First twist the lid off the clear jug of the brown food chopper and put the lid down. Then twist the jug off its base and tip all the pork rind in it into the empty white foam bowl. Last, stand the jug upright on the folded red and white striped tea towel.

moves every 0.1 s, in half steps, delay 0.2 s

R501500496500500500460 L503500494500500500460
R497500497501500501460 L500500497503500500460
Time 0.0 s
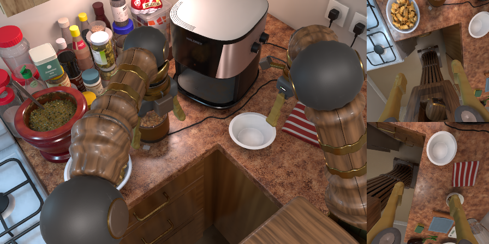C552 R559683400499600500579501561100e548588332 L481654365500600500579501561100e472595287

R486502497506500503460 L496504496504502501460
R467506496510502507460 L489512495511506503460
R448510497516504510460 L480518495516508504475
R422514497524506515479 L472528495524512507500
R398520496532506519500 L463536495530514509500
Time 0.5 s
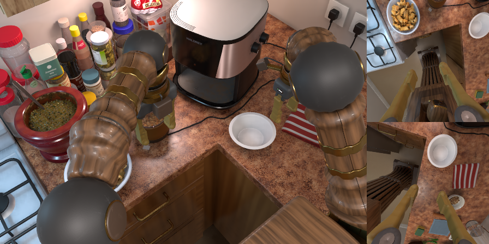C552 R556684400498600502580500561038e547588332 L480655365499600503580499560047e472595286

R378524497536508523500 L455542495537518511500
R363528496540508525500e486506497 L450548494541520512500
R354528496543508527500e492506511 L448550494544522512500
R351530496544508529500e501506531 L449552493546522513500
R351530496543508530500e513508565 L449550493546522513500
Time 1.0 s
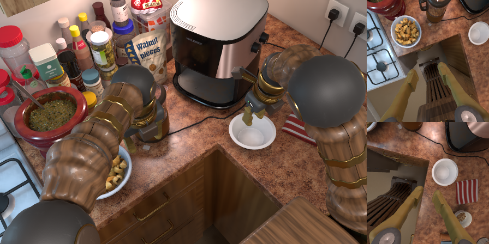C552 R535688401487596524582497557022e545588325 L471663365495597524586492550047e467590277

R354530493543508530500e528516613 L449550493546522513500
R353530492543510530500e531534655 L450550494546522513500
R351526493544510532500e502558663 L452550495544522512500
R351522496544510532500e450580638 L453550494544524512500
R350522497544510532500e403594598 L452550492544524512500
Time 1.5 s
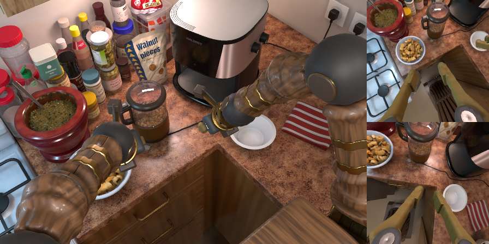C552 R503696401472580553586496551022e554588340 L459674365493583555594487532047e463587267

R349522496544508532500e371604562 L452550490544524512500
R351528496544508532500e355614535 L453548491546522513500
R360532501543506530500 L455546492546522513500
R367538508542506529500e372636529 L453546494546522513500e468566605
R380544521539504526500e396650547 L450546491547522512500e430578599
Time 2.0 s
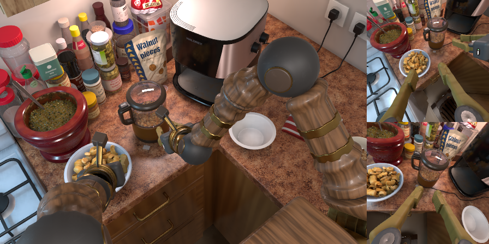C552 R478700402465558574589497545022e540600350 L450683364497566575598487516047e472587272

R395552535537504522500e416660558 L450546491547522512500e400588590
R413556550533504518500e438666565 L452546492546522513500
R429560559530504515500e450662555 L453544491544520515500
R443556559526504514500e460656545 L457540490540518513500
R457550553523504511500e472644537 L463534489534516511500
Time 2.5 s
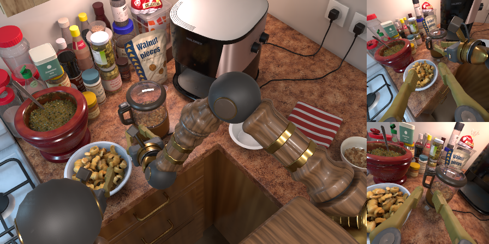C552 R455710410461531587591500541022e520628358 L439694364506539592600493496047e460601290

R468540542519502510500e484624531 L473528491527512507500
R479530533513502507500 L480520492520508505500
R488518521510500504500 L489512495513506504500
R496510510
hold
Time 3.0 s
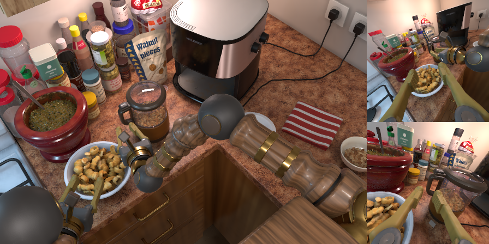C552 R448717418461519590592500539022e517643362 L434699363512523597599499488047e447612294

hold
hold
hold
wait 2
R504496496 L507498496
R507496496
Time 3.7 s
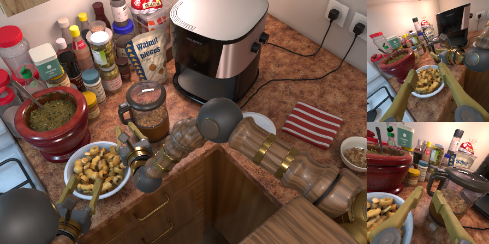C552 R448718419461517590592500540022e516647363 L433699363513521597599500487047e445614294

hold
hold
R503498497
hold
hold
R500500503
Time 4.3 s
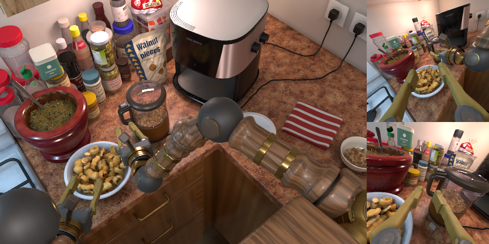C552 R448718419461517590592500540022e517646363 L433699363513521597599500487047e446614294

R499500510
R495502523499502501500
R492502534
R488504541
R487504543
R487506540
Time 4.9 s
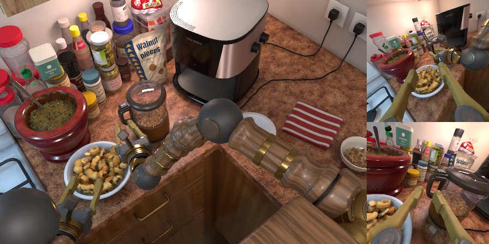C552 R447719422461517591592500539022e517648363 L433699363513521597599500487047e446614294

R488506536
R492502528
R496502518
R499498510
hold
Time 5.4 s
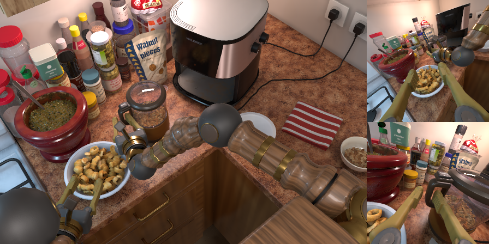C552 R444720430462518591592501539022e517653364 L433699363513521597599500487047e446614294

R504498499
hold
hold
R504498496500500500478
hold
hold
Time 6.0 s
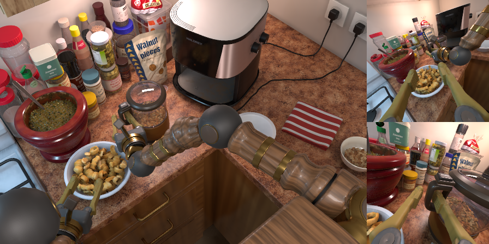C552 R443720432462517591592501539022e517654365 L433699363513521597599500487047e446614294

hold
hold
hold
hold
hold
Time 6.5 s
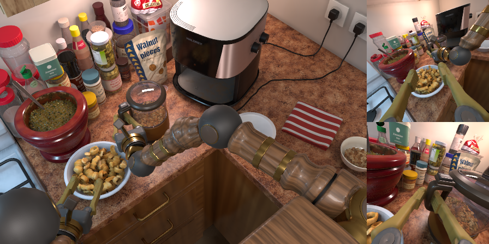C552 R443720432461517591592500539010e517654365 L433699363513521597599500487047e446614294

hold
R507496496
R511492494499498501500
R517490491499492501500
R526488481499482501500
R538490472499470501500
R547494462500460500500
R557496458500452500500
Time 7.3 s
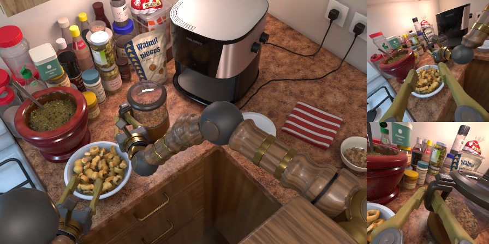C552 R445720430456517588589500545010e519649367 L433699363513521597599500487047e446614294

R564500456500450500500
R570502459499448499500
R573502465500448497500
R577504469500448497500
R580504474501448499500
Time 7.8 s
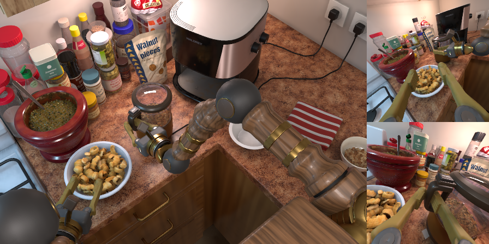C552 R452718423432516571572501569010e528642373 L433699362513521597599500487047e445614294

R582502476501448499500
R580502480501450499500
R576504484501454499500
R565506485500462497500
R549510486500472497500
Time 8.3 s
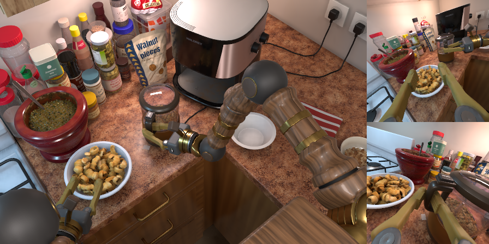C552 R465719417411516543543501590010e542638381 L433699362513521597599500487047e445614294

R532510487
R520510488
hold
hold
hold
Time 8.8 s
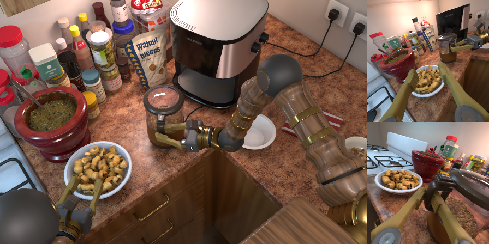C552 R473720414405517525525500597010e549638384 L433699362513521597599500487047e446614294

hold
R507502498497502500512
hold
hold
R506502500
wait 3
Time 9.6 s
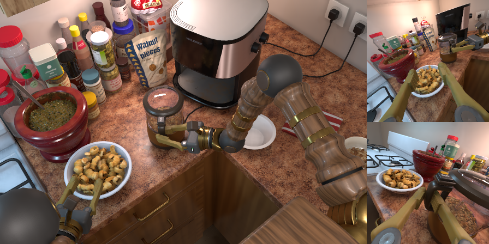C552 R473720413405517525525500597011e549638384 L433699362513521597599500487047e446614294

R503498497500500500500
hold
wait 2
R510498496
R518498493
R534498488
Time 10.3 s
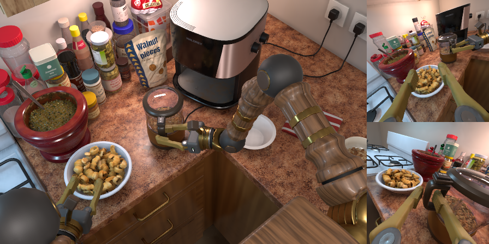C552 R474720414405517525526501597022e549638384 L433699363513521597599500487047e446614294

R546498486
R552494483499504499500
R551488485497510497500
R539476488496520496500
R525466491493530493500
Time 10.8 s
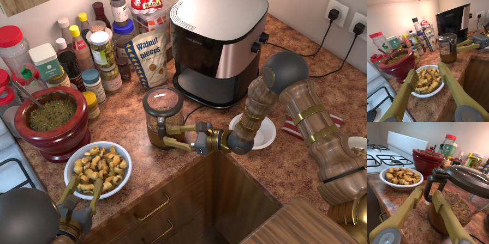C552 R481720412405518527527501596022e553636385 L433699363513521597599500487047e446614294

R513456493491540489500
R506452494488546486500
R503448494488548486500
R501448496488550486500 L506498497501500499500
R501448496488550486500 L514502503503498500500
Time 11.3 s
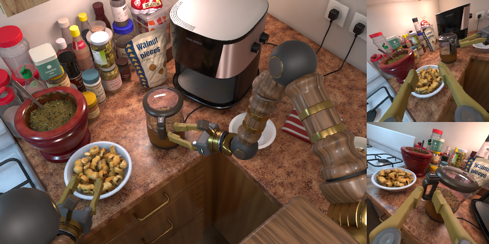C552 R484713411414525545548504588022e553627382 L433699363513521597599500487047e446614294

R503448494487552485500 L529508511504496499500
R503446494487552485500 L556518526507492501500
R506446494487552485500 L579526539511488500500
R506448494488552486500 L600534552514484500500
R506448494488552486500 L614540557514482500500e530578564
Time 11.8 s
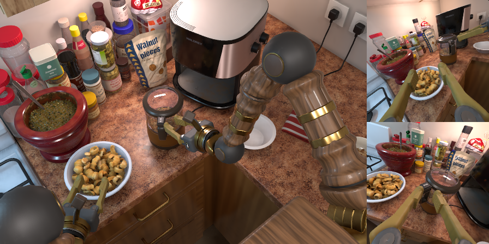C552 R484703411436537568574504567022e546612369 L438701365510519598599500489047e446615296

R503452494486550486500e446468406 L620542560514480500500e520588560
R498460493481550488500e447480411 L621542561517480500500e505598552
R493476496477546489500e449496435 L623542563517480500500e497612547
R487492496470544491500e458514468 L620542563517480500500e488626541
R480506498466540492500e465526499 L606540566514482500500e494628535
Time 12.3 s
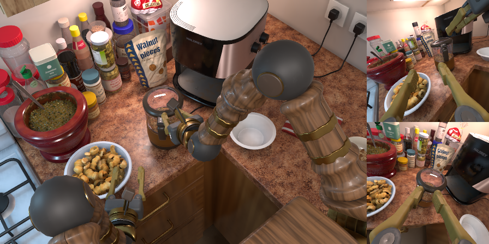C552 R484695411465548580592501539022e538600349 L459709376499509600600501501047e452627307

R477514498462538494500e469536526 L589538569511484500500e498624528
R476520496460538495500e474548550 L558536575e498610520
R476522496460538495500 L533534579506494500500e493598510
R476524496460536495500 L509530580e487590502
R479522496462534494500 L496528576e492574500
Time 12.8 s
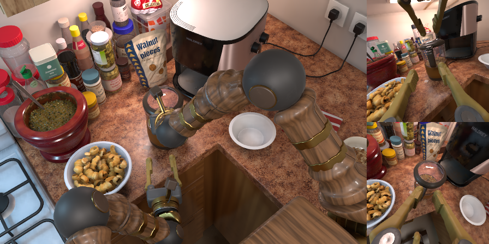C552 R479696411490568572599503511022e533602345 L477717391487500599599500513047e453652314

R484518496469528495500 L493522562
R489514495476520496500 L492516545
R496506493484512499500
R500502494 L497502511
hold
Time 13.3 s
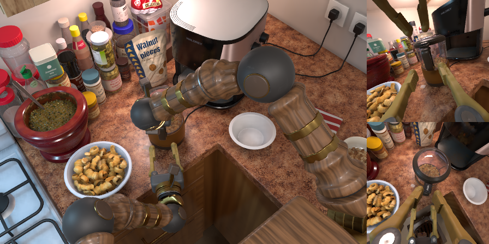C552 R475700411504582558600500493022e533608355 L477722403487499599599500513047e453661315

hold
L503498497
hold
R503498497501500501520
R503502500 L503498503
R503508503503498500500 L503498508
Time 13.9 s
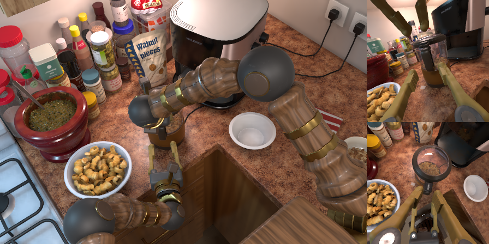C552 R475700411505583556600500492022e534609356 L476722404487500599599500513047e453661315

R504516507501494499500 L502498518
R506524511501492499500 L501498528e503532500
R507528515 L501500534e496544496
R506530517501494501500 L498498537499500501500e497546497
R505528515 L496498533e503540500
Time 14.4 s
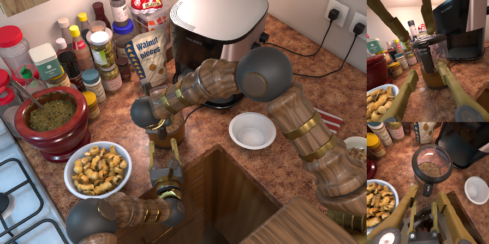C552 R476702413503582557600500494042e533610357 L477722407487500599599500513047e454662315

R503524514 L498498528e510530501
R504518510 L499498521500500500500
R503512506 L502498513
L502498507
hold
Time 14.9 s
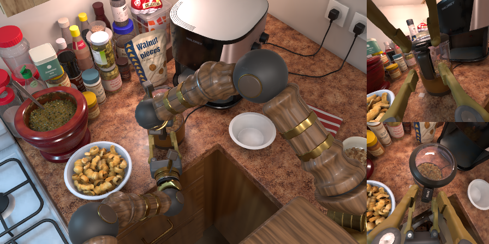C552 R476708417502582557600500496042e532613359 L476722414487500599599500513047e454666315

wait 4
L501496496
hold
hold
R503498497500500500460 L501496496500500500460
R503498497500500500460 L501496496500500500460
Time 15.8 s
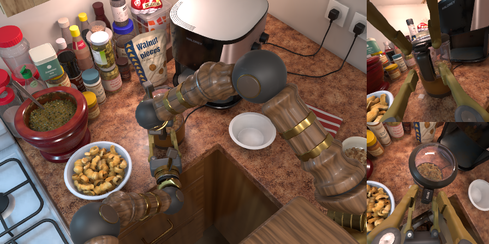C552 R476708417502582558600500496042e532614359 L476722415487500599599500513047e455666315

R503498497500500500460 L501496496500500500460
L501498496500500500465
hold
hold
hold
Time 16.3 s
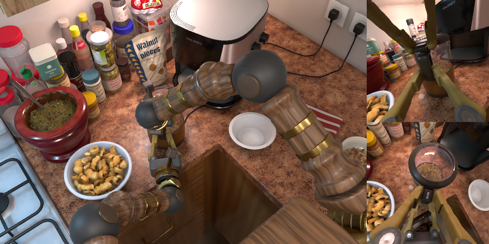C552 R476708417502582557600500496023e532614360 L475722415487500599599500513019e454666315

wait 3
R504498496501496499500
R510498496501488499500
R517498497501476499500
R527498498501462499500
R537498499500452500500
R541498503500446500500e545496534
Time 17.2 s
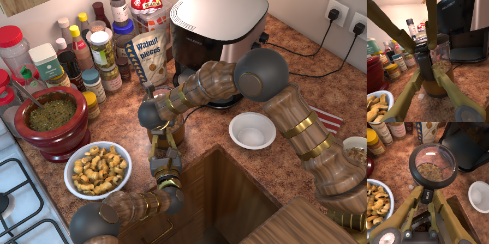C552 R477708417499582558600500502024e533613360 L476722415487500599599500513019e455666315

R544498506500446497500
R544500509500446497500 L494498497
R543500510500448497500
R543500513500448497500
R538496512500456497500
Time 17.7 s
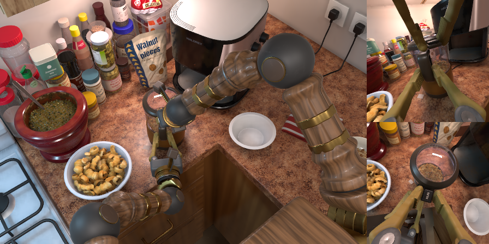C552 R483708418477582552592501539024e545606363 L476722415488500599599500512019e454666315

R530490506501468499500
R520478502503482500500
R513466498503492500500
R508458497
R503458494
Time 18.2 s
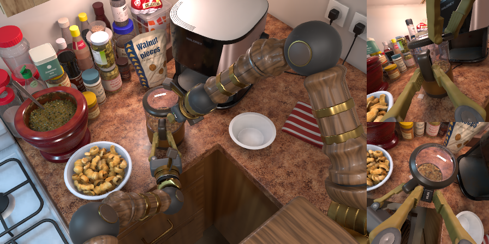C552 R488706420467582546581500558023e556604366 L476722415488500599599500512019e454666315

R501466493
hold
hold
R503496494
hold
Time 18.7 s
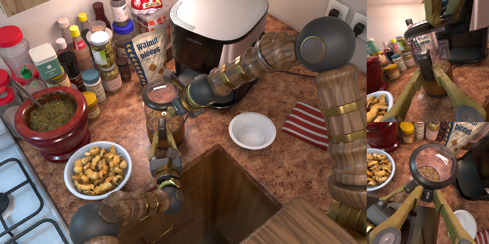C552 R488700420467582546581500558023e559602365 L476722415488500599599500512019e454666315

hold
hold
hold
hold
R500500494
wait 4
R518502490503498500500 L499498496500498500527
R538504484503496500500
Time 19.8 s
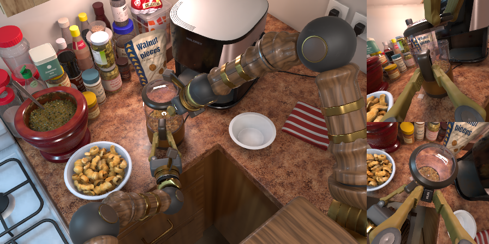C552 R488699420467582546581500559023e559602365 L476722415488500599599500512019e454666315

R572506475501492499500
R605508465500490500500 L504496496
R631510459500486500500
R643510455500484500500
R650512453500484500500 L504496490
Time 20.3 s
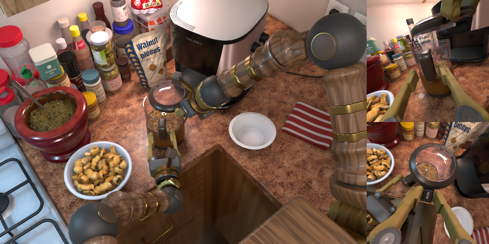C552 R495700418465582546579499561023e565599364 L475722414487501599599500513046e454666315

R653514450500484500500 L504496479
R652518449500484500500 L506496459
R650524450499484499500 L507496443
R643534455500486497500 L500492431497500500500
R634544459500488497500e568522487 L487486424494500500500
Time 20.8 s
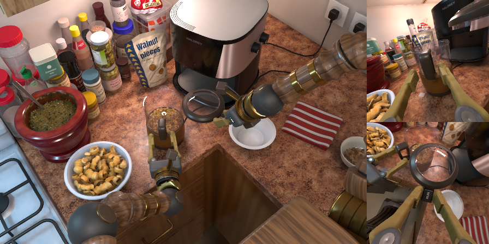C552 R522701410459581542572500570023e597602365 L476722412487501599599500513046e453665315

R618546464500490497500e524506492 L476482427492502500500
R601544470501492496500e483488498 L468480433490502499500
R590538473501494496500e463480504 L463480440490502499500
R576520482504494499500e462480502 L461478443489502497500
R576518482504494501500e469488506 L459476441487504499500
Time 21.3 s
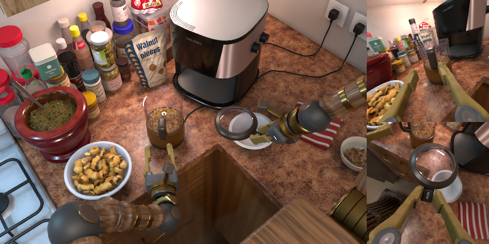C552 R547712401457582537565500576023e615605359 L472720399488505599599500512046e444656310

R580522480503492503500e479496510 L455472437486504497500
R584526479503492503500e489506514 L451472433484504499500
R596534475503490503500e499516518 L442468425483504498500
R608542471503488503500e512526522 L432462412480504498500
R620552465503488503500e513536529 L423458404477506498500
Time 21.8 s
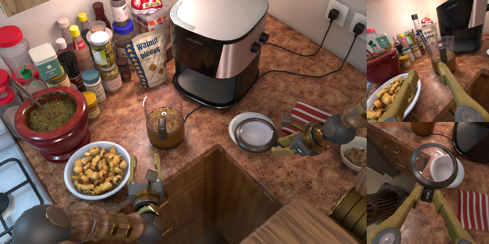C552 R562719396456583535562500579023e615604357 L463715387490515598600500510046e435644302

R624560464501486501500e500542547 L419456397476506499500
R614572462500488500500e482556571 L419456397474506498500
R595588464497490497500e472574590 L422458400477504498500
R565592473e478590590 L433464414480504498500
R538594484e494598575 L449472432484504499500
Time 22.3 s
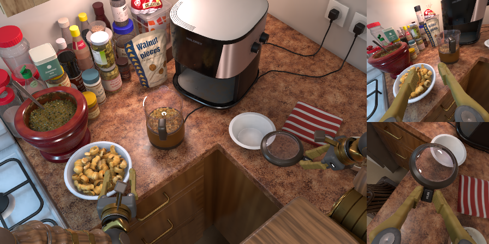C552 R583730390452581533556500583023e616611364 L448708370494529595600501506046e423626282

R520584491e511588552 L467480454490502499500
R510568496
R506548497
R504530496 L500498494
hold
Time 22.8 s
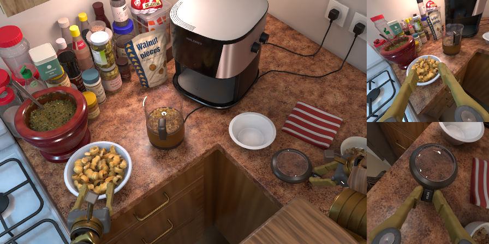C552 R589745388452582531554500584023e618625374 L439703360496537593600500505046e420620269

hold
R503502497
hold
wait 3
L504500499
hold
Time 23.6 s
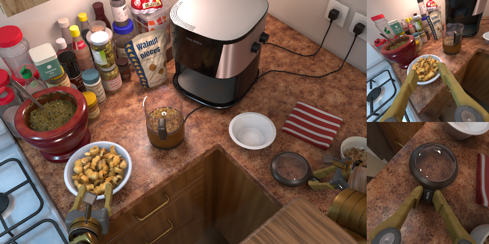C552 R589749388451581531554500584023e620629375 L439703359496537593600500505046e420619269

hold
hold
R503502497501498499518
hold
hold
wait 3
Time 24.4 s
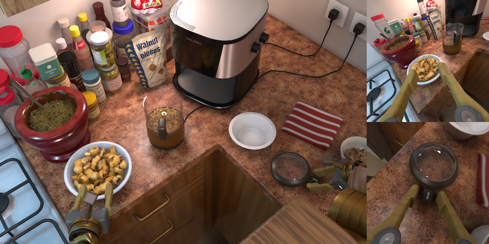C552 R589749388451582531554500584042e620629375 L439703359496537593600500505046e420620269

R503498497
R507490496
R510480493
R514464491
R511452488
R496442490501498504500
R472438495502494507500e449448495
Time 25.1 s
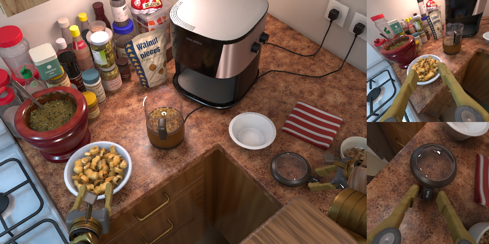C552 R590747387452582531554499584042e618627374 L439703359496537593600500505046e420620269

R436436503504490513500e439452503
R405438509505486515500
R383440515506484520500
R370442517506482520500
R366440518507482521500
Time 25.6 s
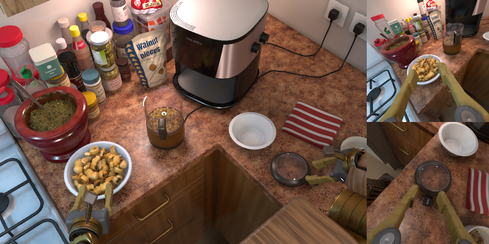C552 R583735388447579531551500586042e610617373 L439703359496537593600500505046e420620269

R365442517507482521500
R363444521507482521500
R362448523506482523500
R362456525507482521500
R361464530507482521500
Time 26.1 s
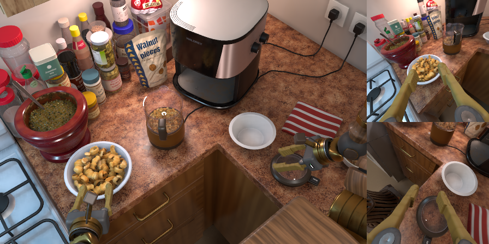C552 R554724393433569527539502592042e603611371 L439703359496537593600500505046e420620269

R359470531507484521500
R358472533507484521500
R358474533507484521500
R358476533507484521500
R358476533507484521500
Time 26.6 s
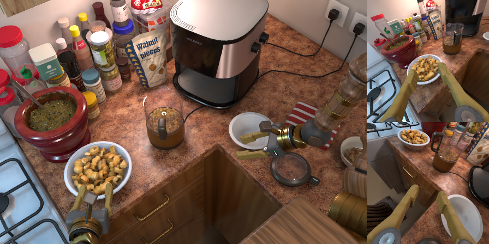C552 R530718399423559522529502596042e597613375 L439703359496537593600500505046e420620269

R359476534506484523500
R363476532506484520500
R375478529506486520500
R397482523505488515500
R427486516504492513500
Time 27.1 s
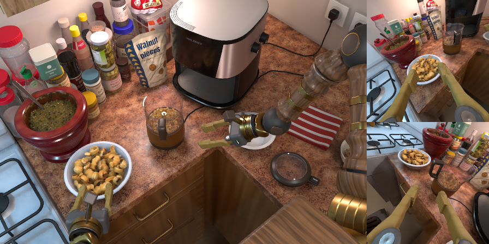C552 R503714406413548516518501598042e586619382 L439703359496537593600500505046e420620269

R458492509
hold
hold
hold
hold
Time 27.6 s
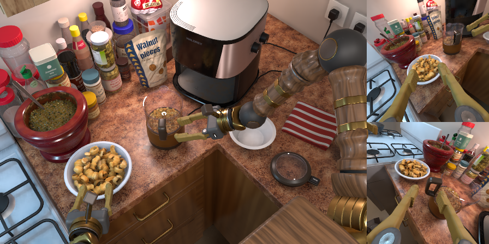C552 R488712410409541512513500599042e578624385 L439703359496537593600500505046e420620269

hold
hold
hold
R504498496
R506498494
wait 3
R501500496500500500480
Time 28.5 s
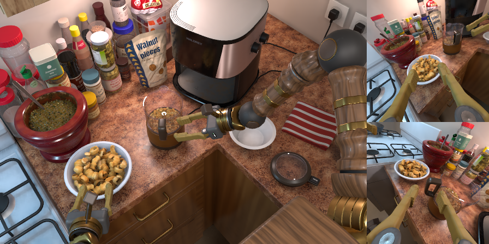C552 R488711410409540512513500599042e578624385 L439703359496537593600500505046e420620269

R496504496500498500500
R487512499
R473522499500496500500
R462532499500494500500
R455536501
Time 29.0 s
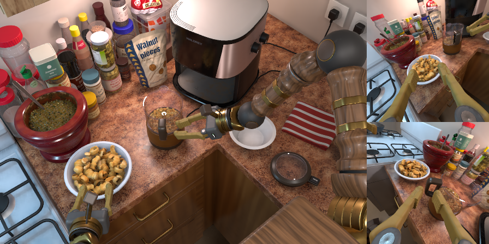C552 R487712411409540511512500599022e577624385 L439703359496537593600500505046e420620269

R453536500500496500500
R455530498
R458522498
R466516498
R476510496500500500500
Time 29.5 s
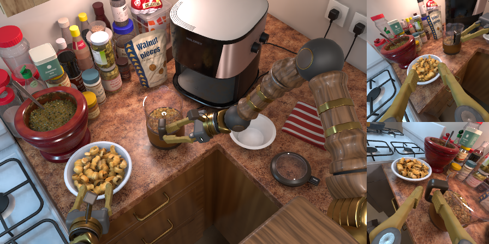C552 R478719412409541508509500600022e569631387 L439703359496537593600500505046e420620269

R487506496
hold
hold
hold
hold
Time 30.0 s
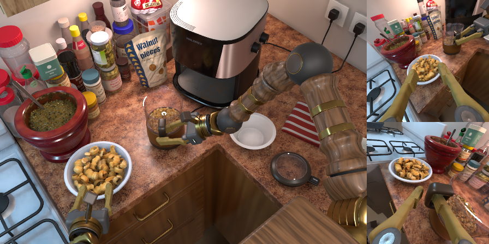C552 R474721412409541508509500600022e564634387 L439703359496537593600500505046e420620269

R503498497500500500478
hold
hold
R503498494
hold
hold
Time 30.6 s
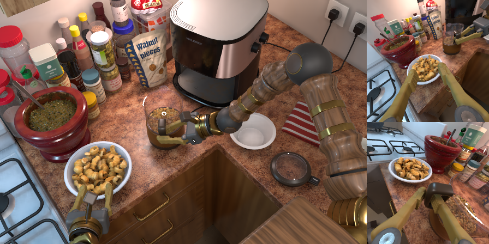C552 R474721412409541508509500600010e564634387 L439703359496537593600500505046e420620269

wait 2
R503496494
R503494497
R499492499499504501500
R492490503499510501500
R480490506499520501500
R466490509500530500500
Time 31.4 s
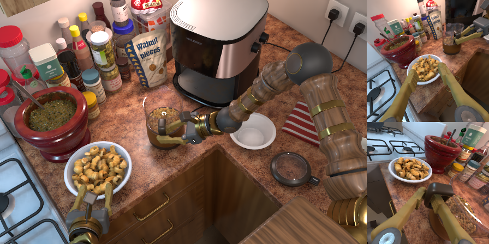C552 R474721412409541508509500600010e564633387 L439703359496537593600500505046e420620269

R454494514500540500500
R445496517500546500500
R444498521500550500500
R445498525500552500500
R447498529500554500500
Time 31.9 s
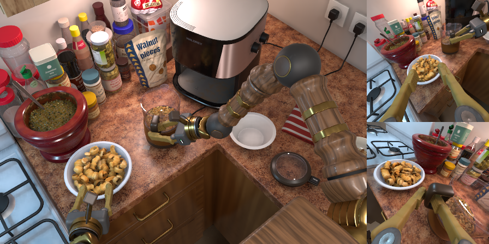C552 R467720415412541525528500596010e555631384 L439703359496537593600500505046e420620269

R448498536500554500500
R450498541500554500500
R454498545500554503500
R458498546500554503500
R461498546500552503500e417568445
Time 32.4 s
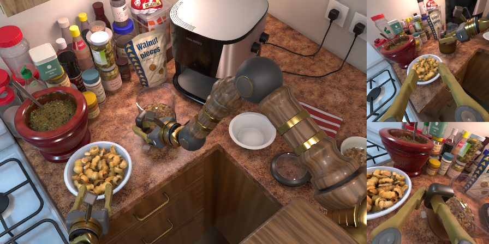C552 R456720422427541554559499581010e534630373 L438703359496537593600500505046e420620269

R467500537500544503500e434572459
R472500526500534503500e453572477
R482502513500522503500e470566494
R487500502e486556506
R494500494e496546513 L503498497
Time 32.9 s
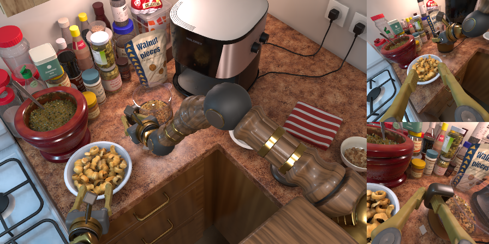C552 R448721431449541576583499556010e518637361 L439703360496537593600500505046e420619269

hold
hold
hold
hold
R503500494
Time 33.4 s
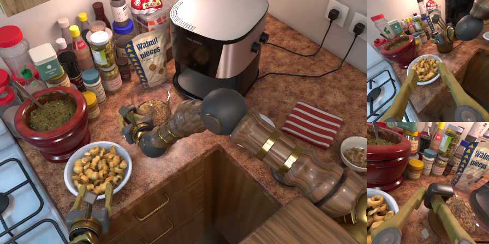C552 R446721432452541577585499553010e518639362 L439703360496537593600500505046e420620269

R506504494499498501500
R507508490499492501500
R512512484499482501500
R521512476499468501500
R528512468497456500500
R537510464496450499500
R543510464496446499500
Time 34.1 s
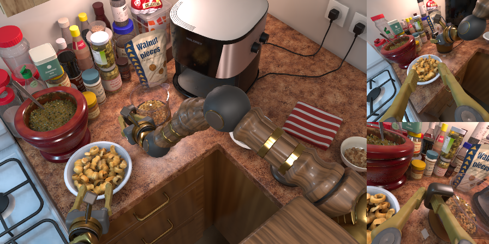C552 R446721431446539574580499559009e520638364 L439703359496537593600500505046e420620269

R546508467496446499500
R549506469496448499500
R552504472496448499500
R552502475499448499500
R550500476500450497500
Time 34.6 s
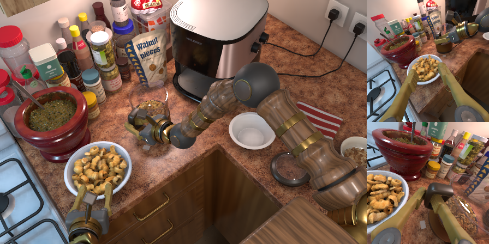C552 R451721424423539550554500584010e538636378 L438703359496537593600500505046e420620269

R546496481503458497500
R537488488510472496500
R524476492513484496500
R514458494511492497500e514504505
R508440494510496498500
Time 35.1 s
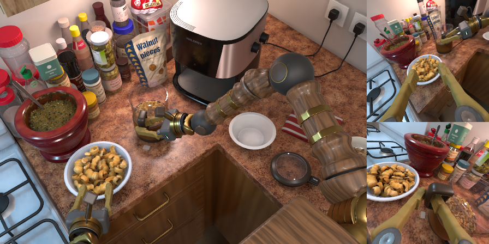C552 R459721421411540524525498597010e558640388 L439703360496537593600500505046e420620269

R506420494
R506408494
R504410493
R504424493
R503448491
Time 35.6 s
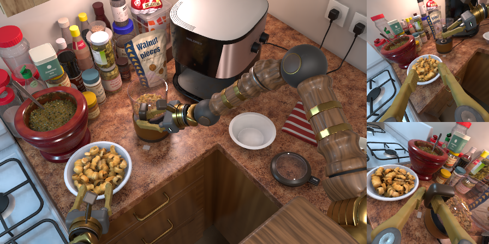C552 R460709421411540523523494597010e563631386 L439703360496537593600500505046e420620269

R501470490
hold
hold
hold
hold
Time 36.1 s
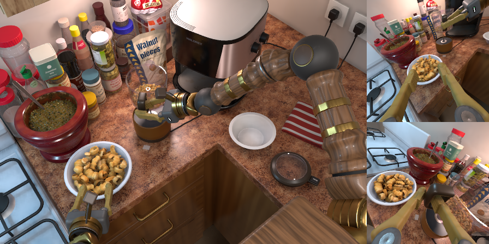C552 R460701421412540524523493597010e564627385 L439703360496537593600500505046e420620269

hold
hold
hold
R500496492
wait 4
R517496486503500500500
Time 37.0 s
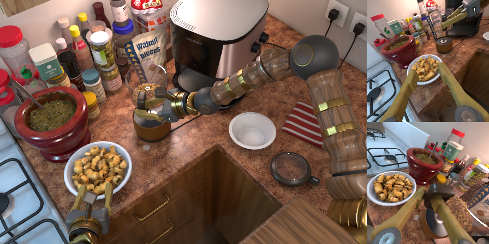C552 R460701421411540524523493597010e565627385 L439703360496537593600500505046e420620269

R535498481
R567498476503504500500
R597500468
R621500461500506500500
R636502456500506500500
R643502455500508500500
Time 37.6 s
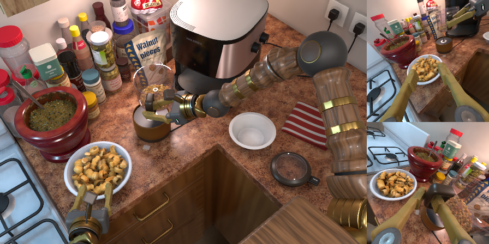C552 R470701419412540526525492597010e572622383 L438703360496537593600500505046e420620269

R645502453500508500500
R643502452497508500500
R640502452493506502500
R626500449486504503500
R611500448477504506500
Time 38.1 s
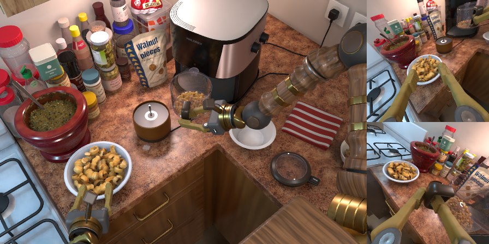C552 R497702411414540530530493595010e593618380 L439703360496537593600500505046e420620269

R592498444466504509500
R578496442458504509500
R572496439454502511500
R568496438451500511500e628596462
R565498438449500512500e572544472
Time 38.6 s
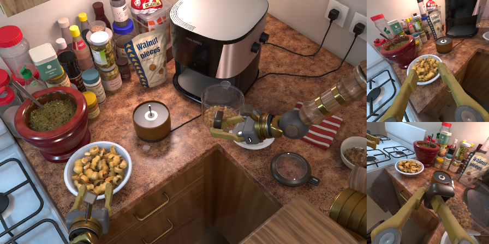C552 R515702401412541525533513593010e619624372 L439703360496537593600500505046e420620269

R560498444451502511500e514490483
R544500457463500506500
R528500471
R517500483
hold
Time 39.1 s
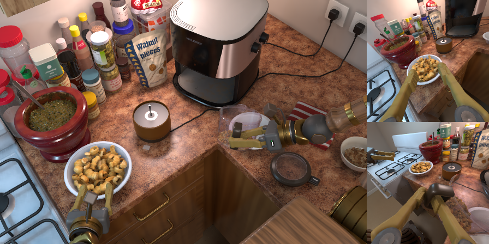C552 R525702392409540515532541585010e628625366 L439703360496537593600500505046e420620269

hold
hold
hold
R520496485486502503500
R533492477470502508500e455470515
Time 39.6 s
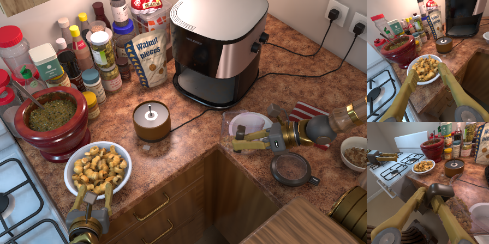C552 R526702391409540513532545583010e627623365 L439703360496537593600500505046e420620269

R541488481458502509500e425448520
R537484494452500512500e399444530
R529480514449500512500e385454539
R522476529449498512500e393474542
R519474541449498512500
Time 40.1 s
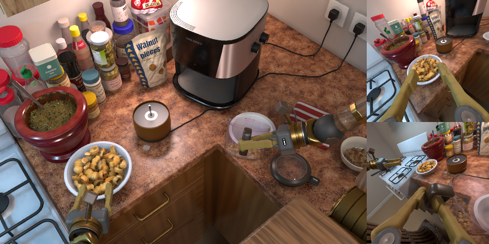C552 R531700389407536506530563571010e617613366 L439703359496537593600500505046e420620269

R518476545448500514500
R519482552448500514500
R521486556448500514500
R520492560451500514500
R521496562451500514500
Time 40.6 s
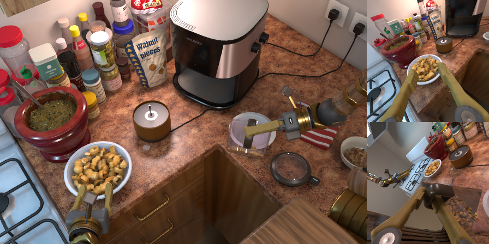C552 R534697396404528496523585548010e608611370 L439703359496537593600500505046e420620269

R521502565451502514500
R523504566449502512500
R523504569449502512500
R523500569449500512500
R523496569448500514500
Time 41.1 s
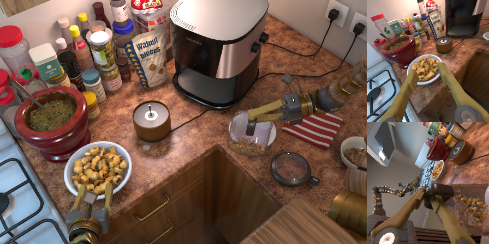C552 R538696409402516488514597517010e605620378 L439703360496537593600500505046e420620269

R524494567448500514500e481588543
R523492569448502514500
R524494567449502512500e484594537
R523496569449502512500e478596534
R524498567449502512500
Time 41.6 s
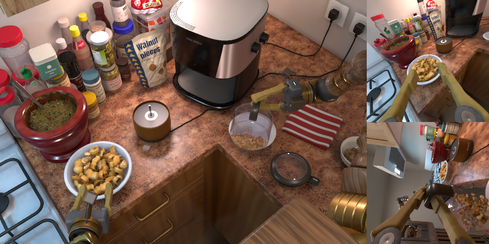C552 R542697424401500484504598480010e604636385 L439703360496537593600500505046e420620269

R523502566451502514500
R521504559454502511500
R515504548462502511500
R512502534470502508500
hold
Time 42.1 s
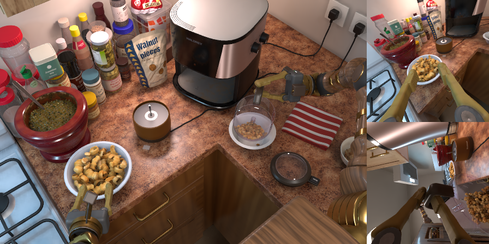C552 R546697438402487487495587450010e602651389 L439703360496537593600500505046e420620269

hold
R503496497
hold
hold
hold
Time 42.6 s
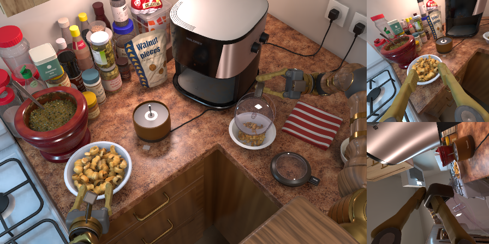C552 R547698442402483489492581442009e601655390 L439703360496537593600500505046e420620269

hold
R501494493497500500500
hold
hold
R503496494500500500500
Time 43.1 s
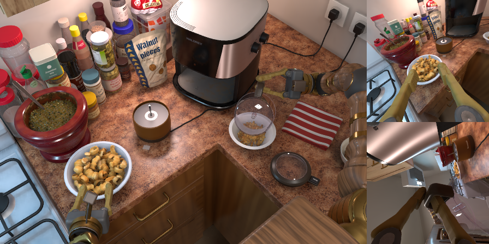C552 R547698442402483489492581442009e601655390 L439703360496537593600500505046e420620269

hold
R500494492503500500500
R498492484507500498500
R495488473515500495500
R492482456527500492500
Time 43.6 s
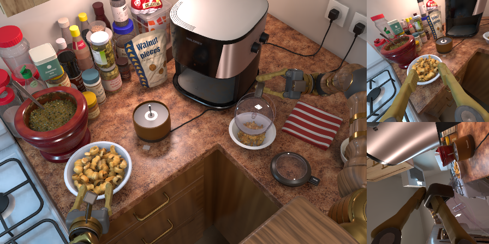C552 R547698442402482489492581442009e601654390 L439703360496537593600500505046e420620269

R490478441537500488500
R487474430545500488500
R487474424549500486500
R490474427551498485500e504434482
R499478435552500483500
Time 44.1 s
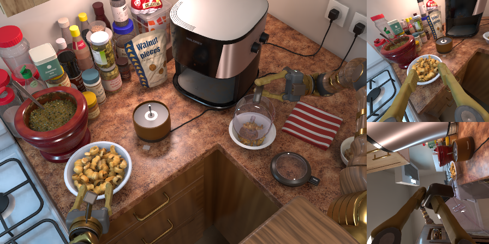C552 R545696435401489487496590456009e604645388 L439703360496537593600500505046e420620269

R512484450551500482500
R525488463549502481500
R536492474549504478500
R542494482549506478500
R545496485549506478500
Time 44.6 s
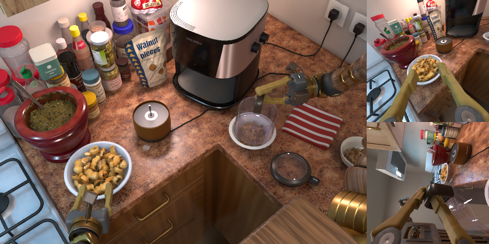C552 R545693424401507487508599491009e609628380 L439703360496537593600500505046e420620269

R546496486549506478500e502468480
R546496486549504478500
R546498489549506478500
R545502491548506476500e487468485
R542508496546510475500e472470492
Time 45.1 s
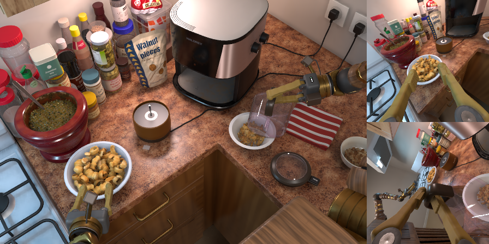C552 R552693422403523496522596519009e611619374 L439703360496537593600500505046e420620269

R538518503543514475500e458472501
R537526511540518472500e449478507
R534532516539520471500e444484512
R534536519539522468500e444488515
R533538521539524468500e456494514
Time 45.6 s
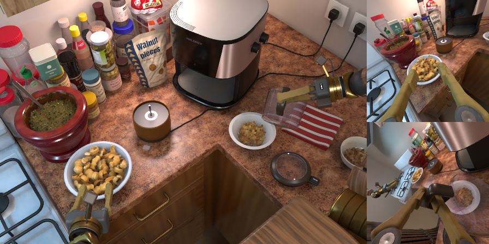C552 R560695422408538512539581544009e609611369 L439703360496537593600500505046e420620269

R533540521539524468500e468500513
R533538521538524470500e464504518
R534538519538524470500e466510520
R534536519538524470500
R534538519539524468500
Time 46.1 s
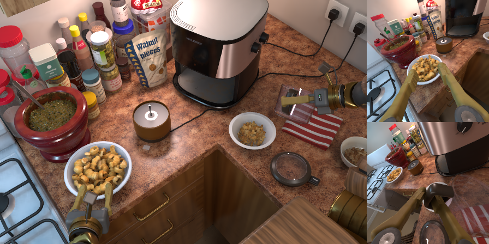C552 R565702426421549537561558554009e604608368 L439703360496537593600500505046e420620269

R534536519540524469500
R534536519540522469500
R534536519538524470500
R534536519538524470500
R534536519538524470500
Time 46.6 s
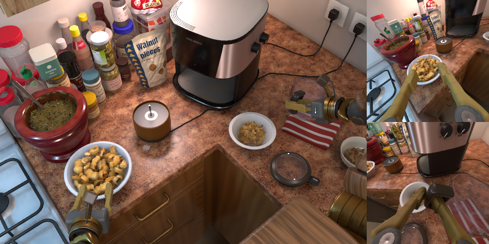C552 R571710431439551561579530554009e602610371 L439703360496537593600500505046e420620269

R533538518536522471500
R530546515531520474500
R526556511525516480500
R519568507517510486500
R513574501
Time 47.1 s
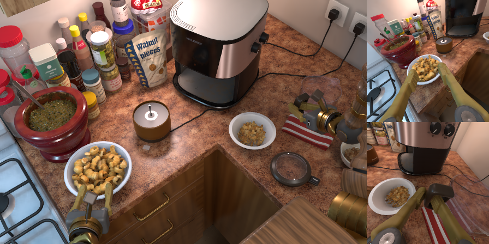C552 R577717435459544580589502545009e599618378 L439703360496537593600500505046e420620269

R508572497
R506560497
R504546496
R503532497
R503522497
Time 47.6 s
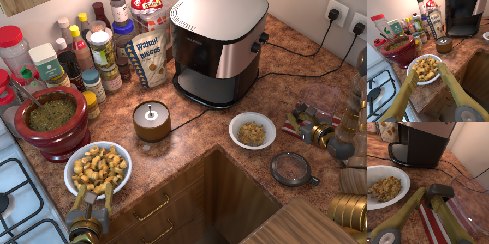C552 R579731436465540585591494541009e600633385 L439703360496537593600500505046e420620269

hold
R503504497
hold
hold
R503500497500500500512
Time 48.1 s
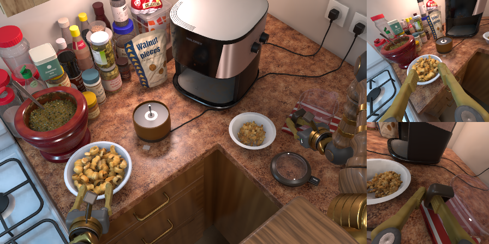C552 R579736436465540584591493541009e601637387 L439703360496537593600500505046e420620269

hold
R503500497
hold
hold
hold
hold
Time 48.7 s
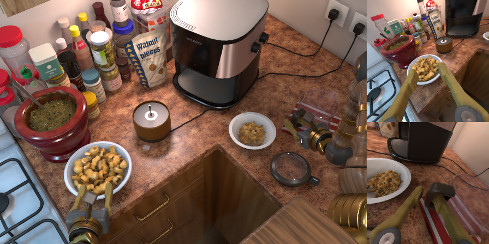C552 R579736436465540584591494541022e601638387 L439703360496537593600500505046e420620269

R505494491
R508490486
R515482473
R519472460
R522452451
R523430450
R523406453
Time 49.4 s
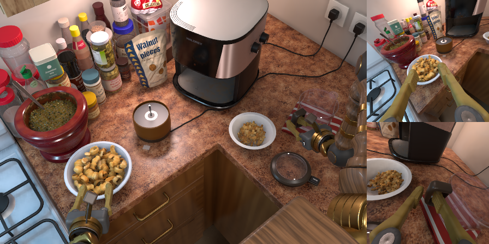C552 R580733432465541584591494541022e601635386 L439703360496537593600500505046e420620269

R520390459
R518396467
R514414474503502500500
R511442483
hold
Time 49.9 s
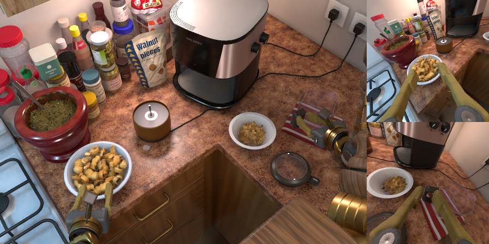C552 R583716424465541584591494541022e598617378 L439703360496537593600500505046e420620269

hold
hold
hold
hold
hold
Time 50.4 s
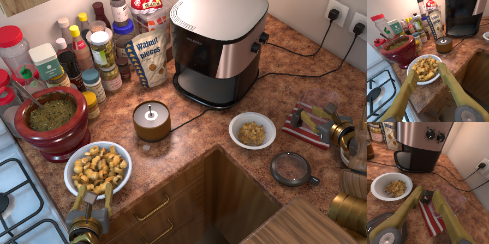C552 R584711423466540585591493540022e596614376 L439703360496537593600500505046e420620269

hold
R506500497
hold
hold
hold
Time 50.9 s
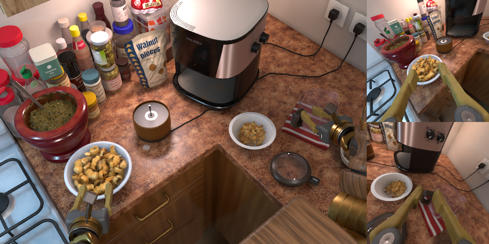C552 R584711423466540585591493540022e597614376 L439703360496537593600500505046e420620269

hold
hold
hold
hold
hold
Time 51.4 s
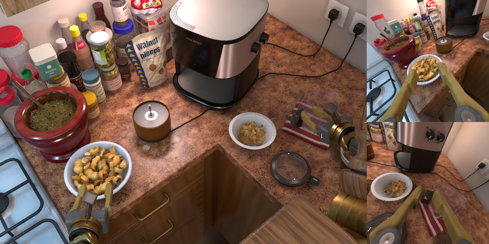C552 R584711423466540585591493540022e597614376 L439703360496537593600500505046e420620269

done
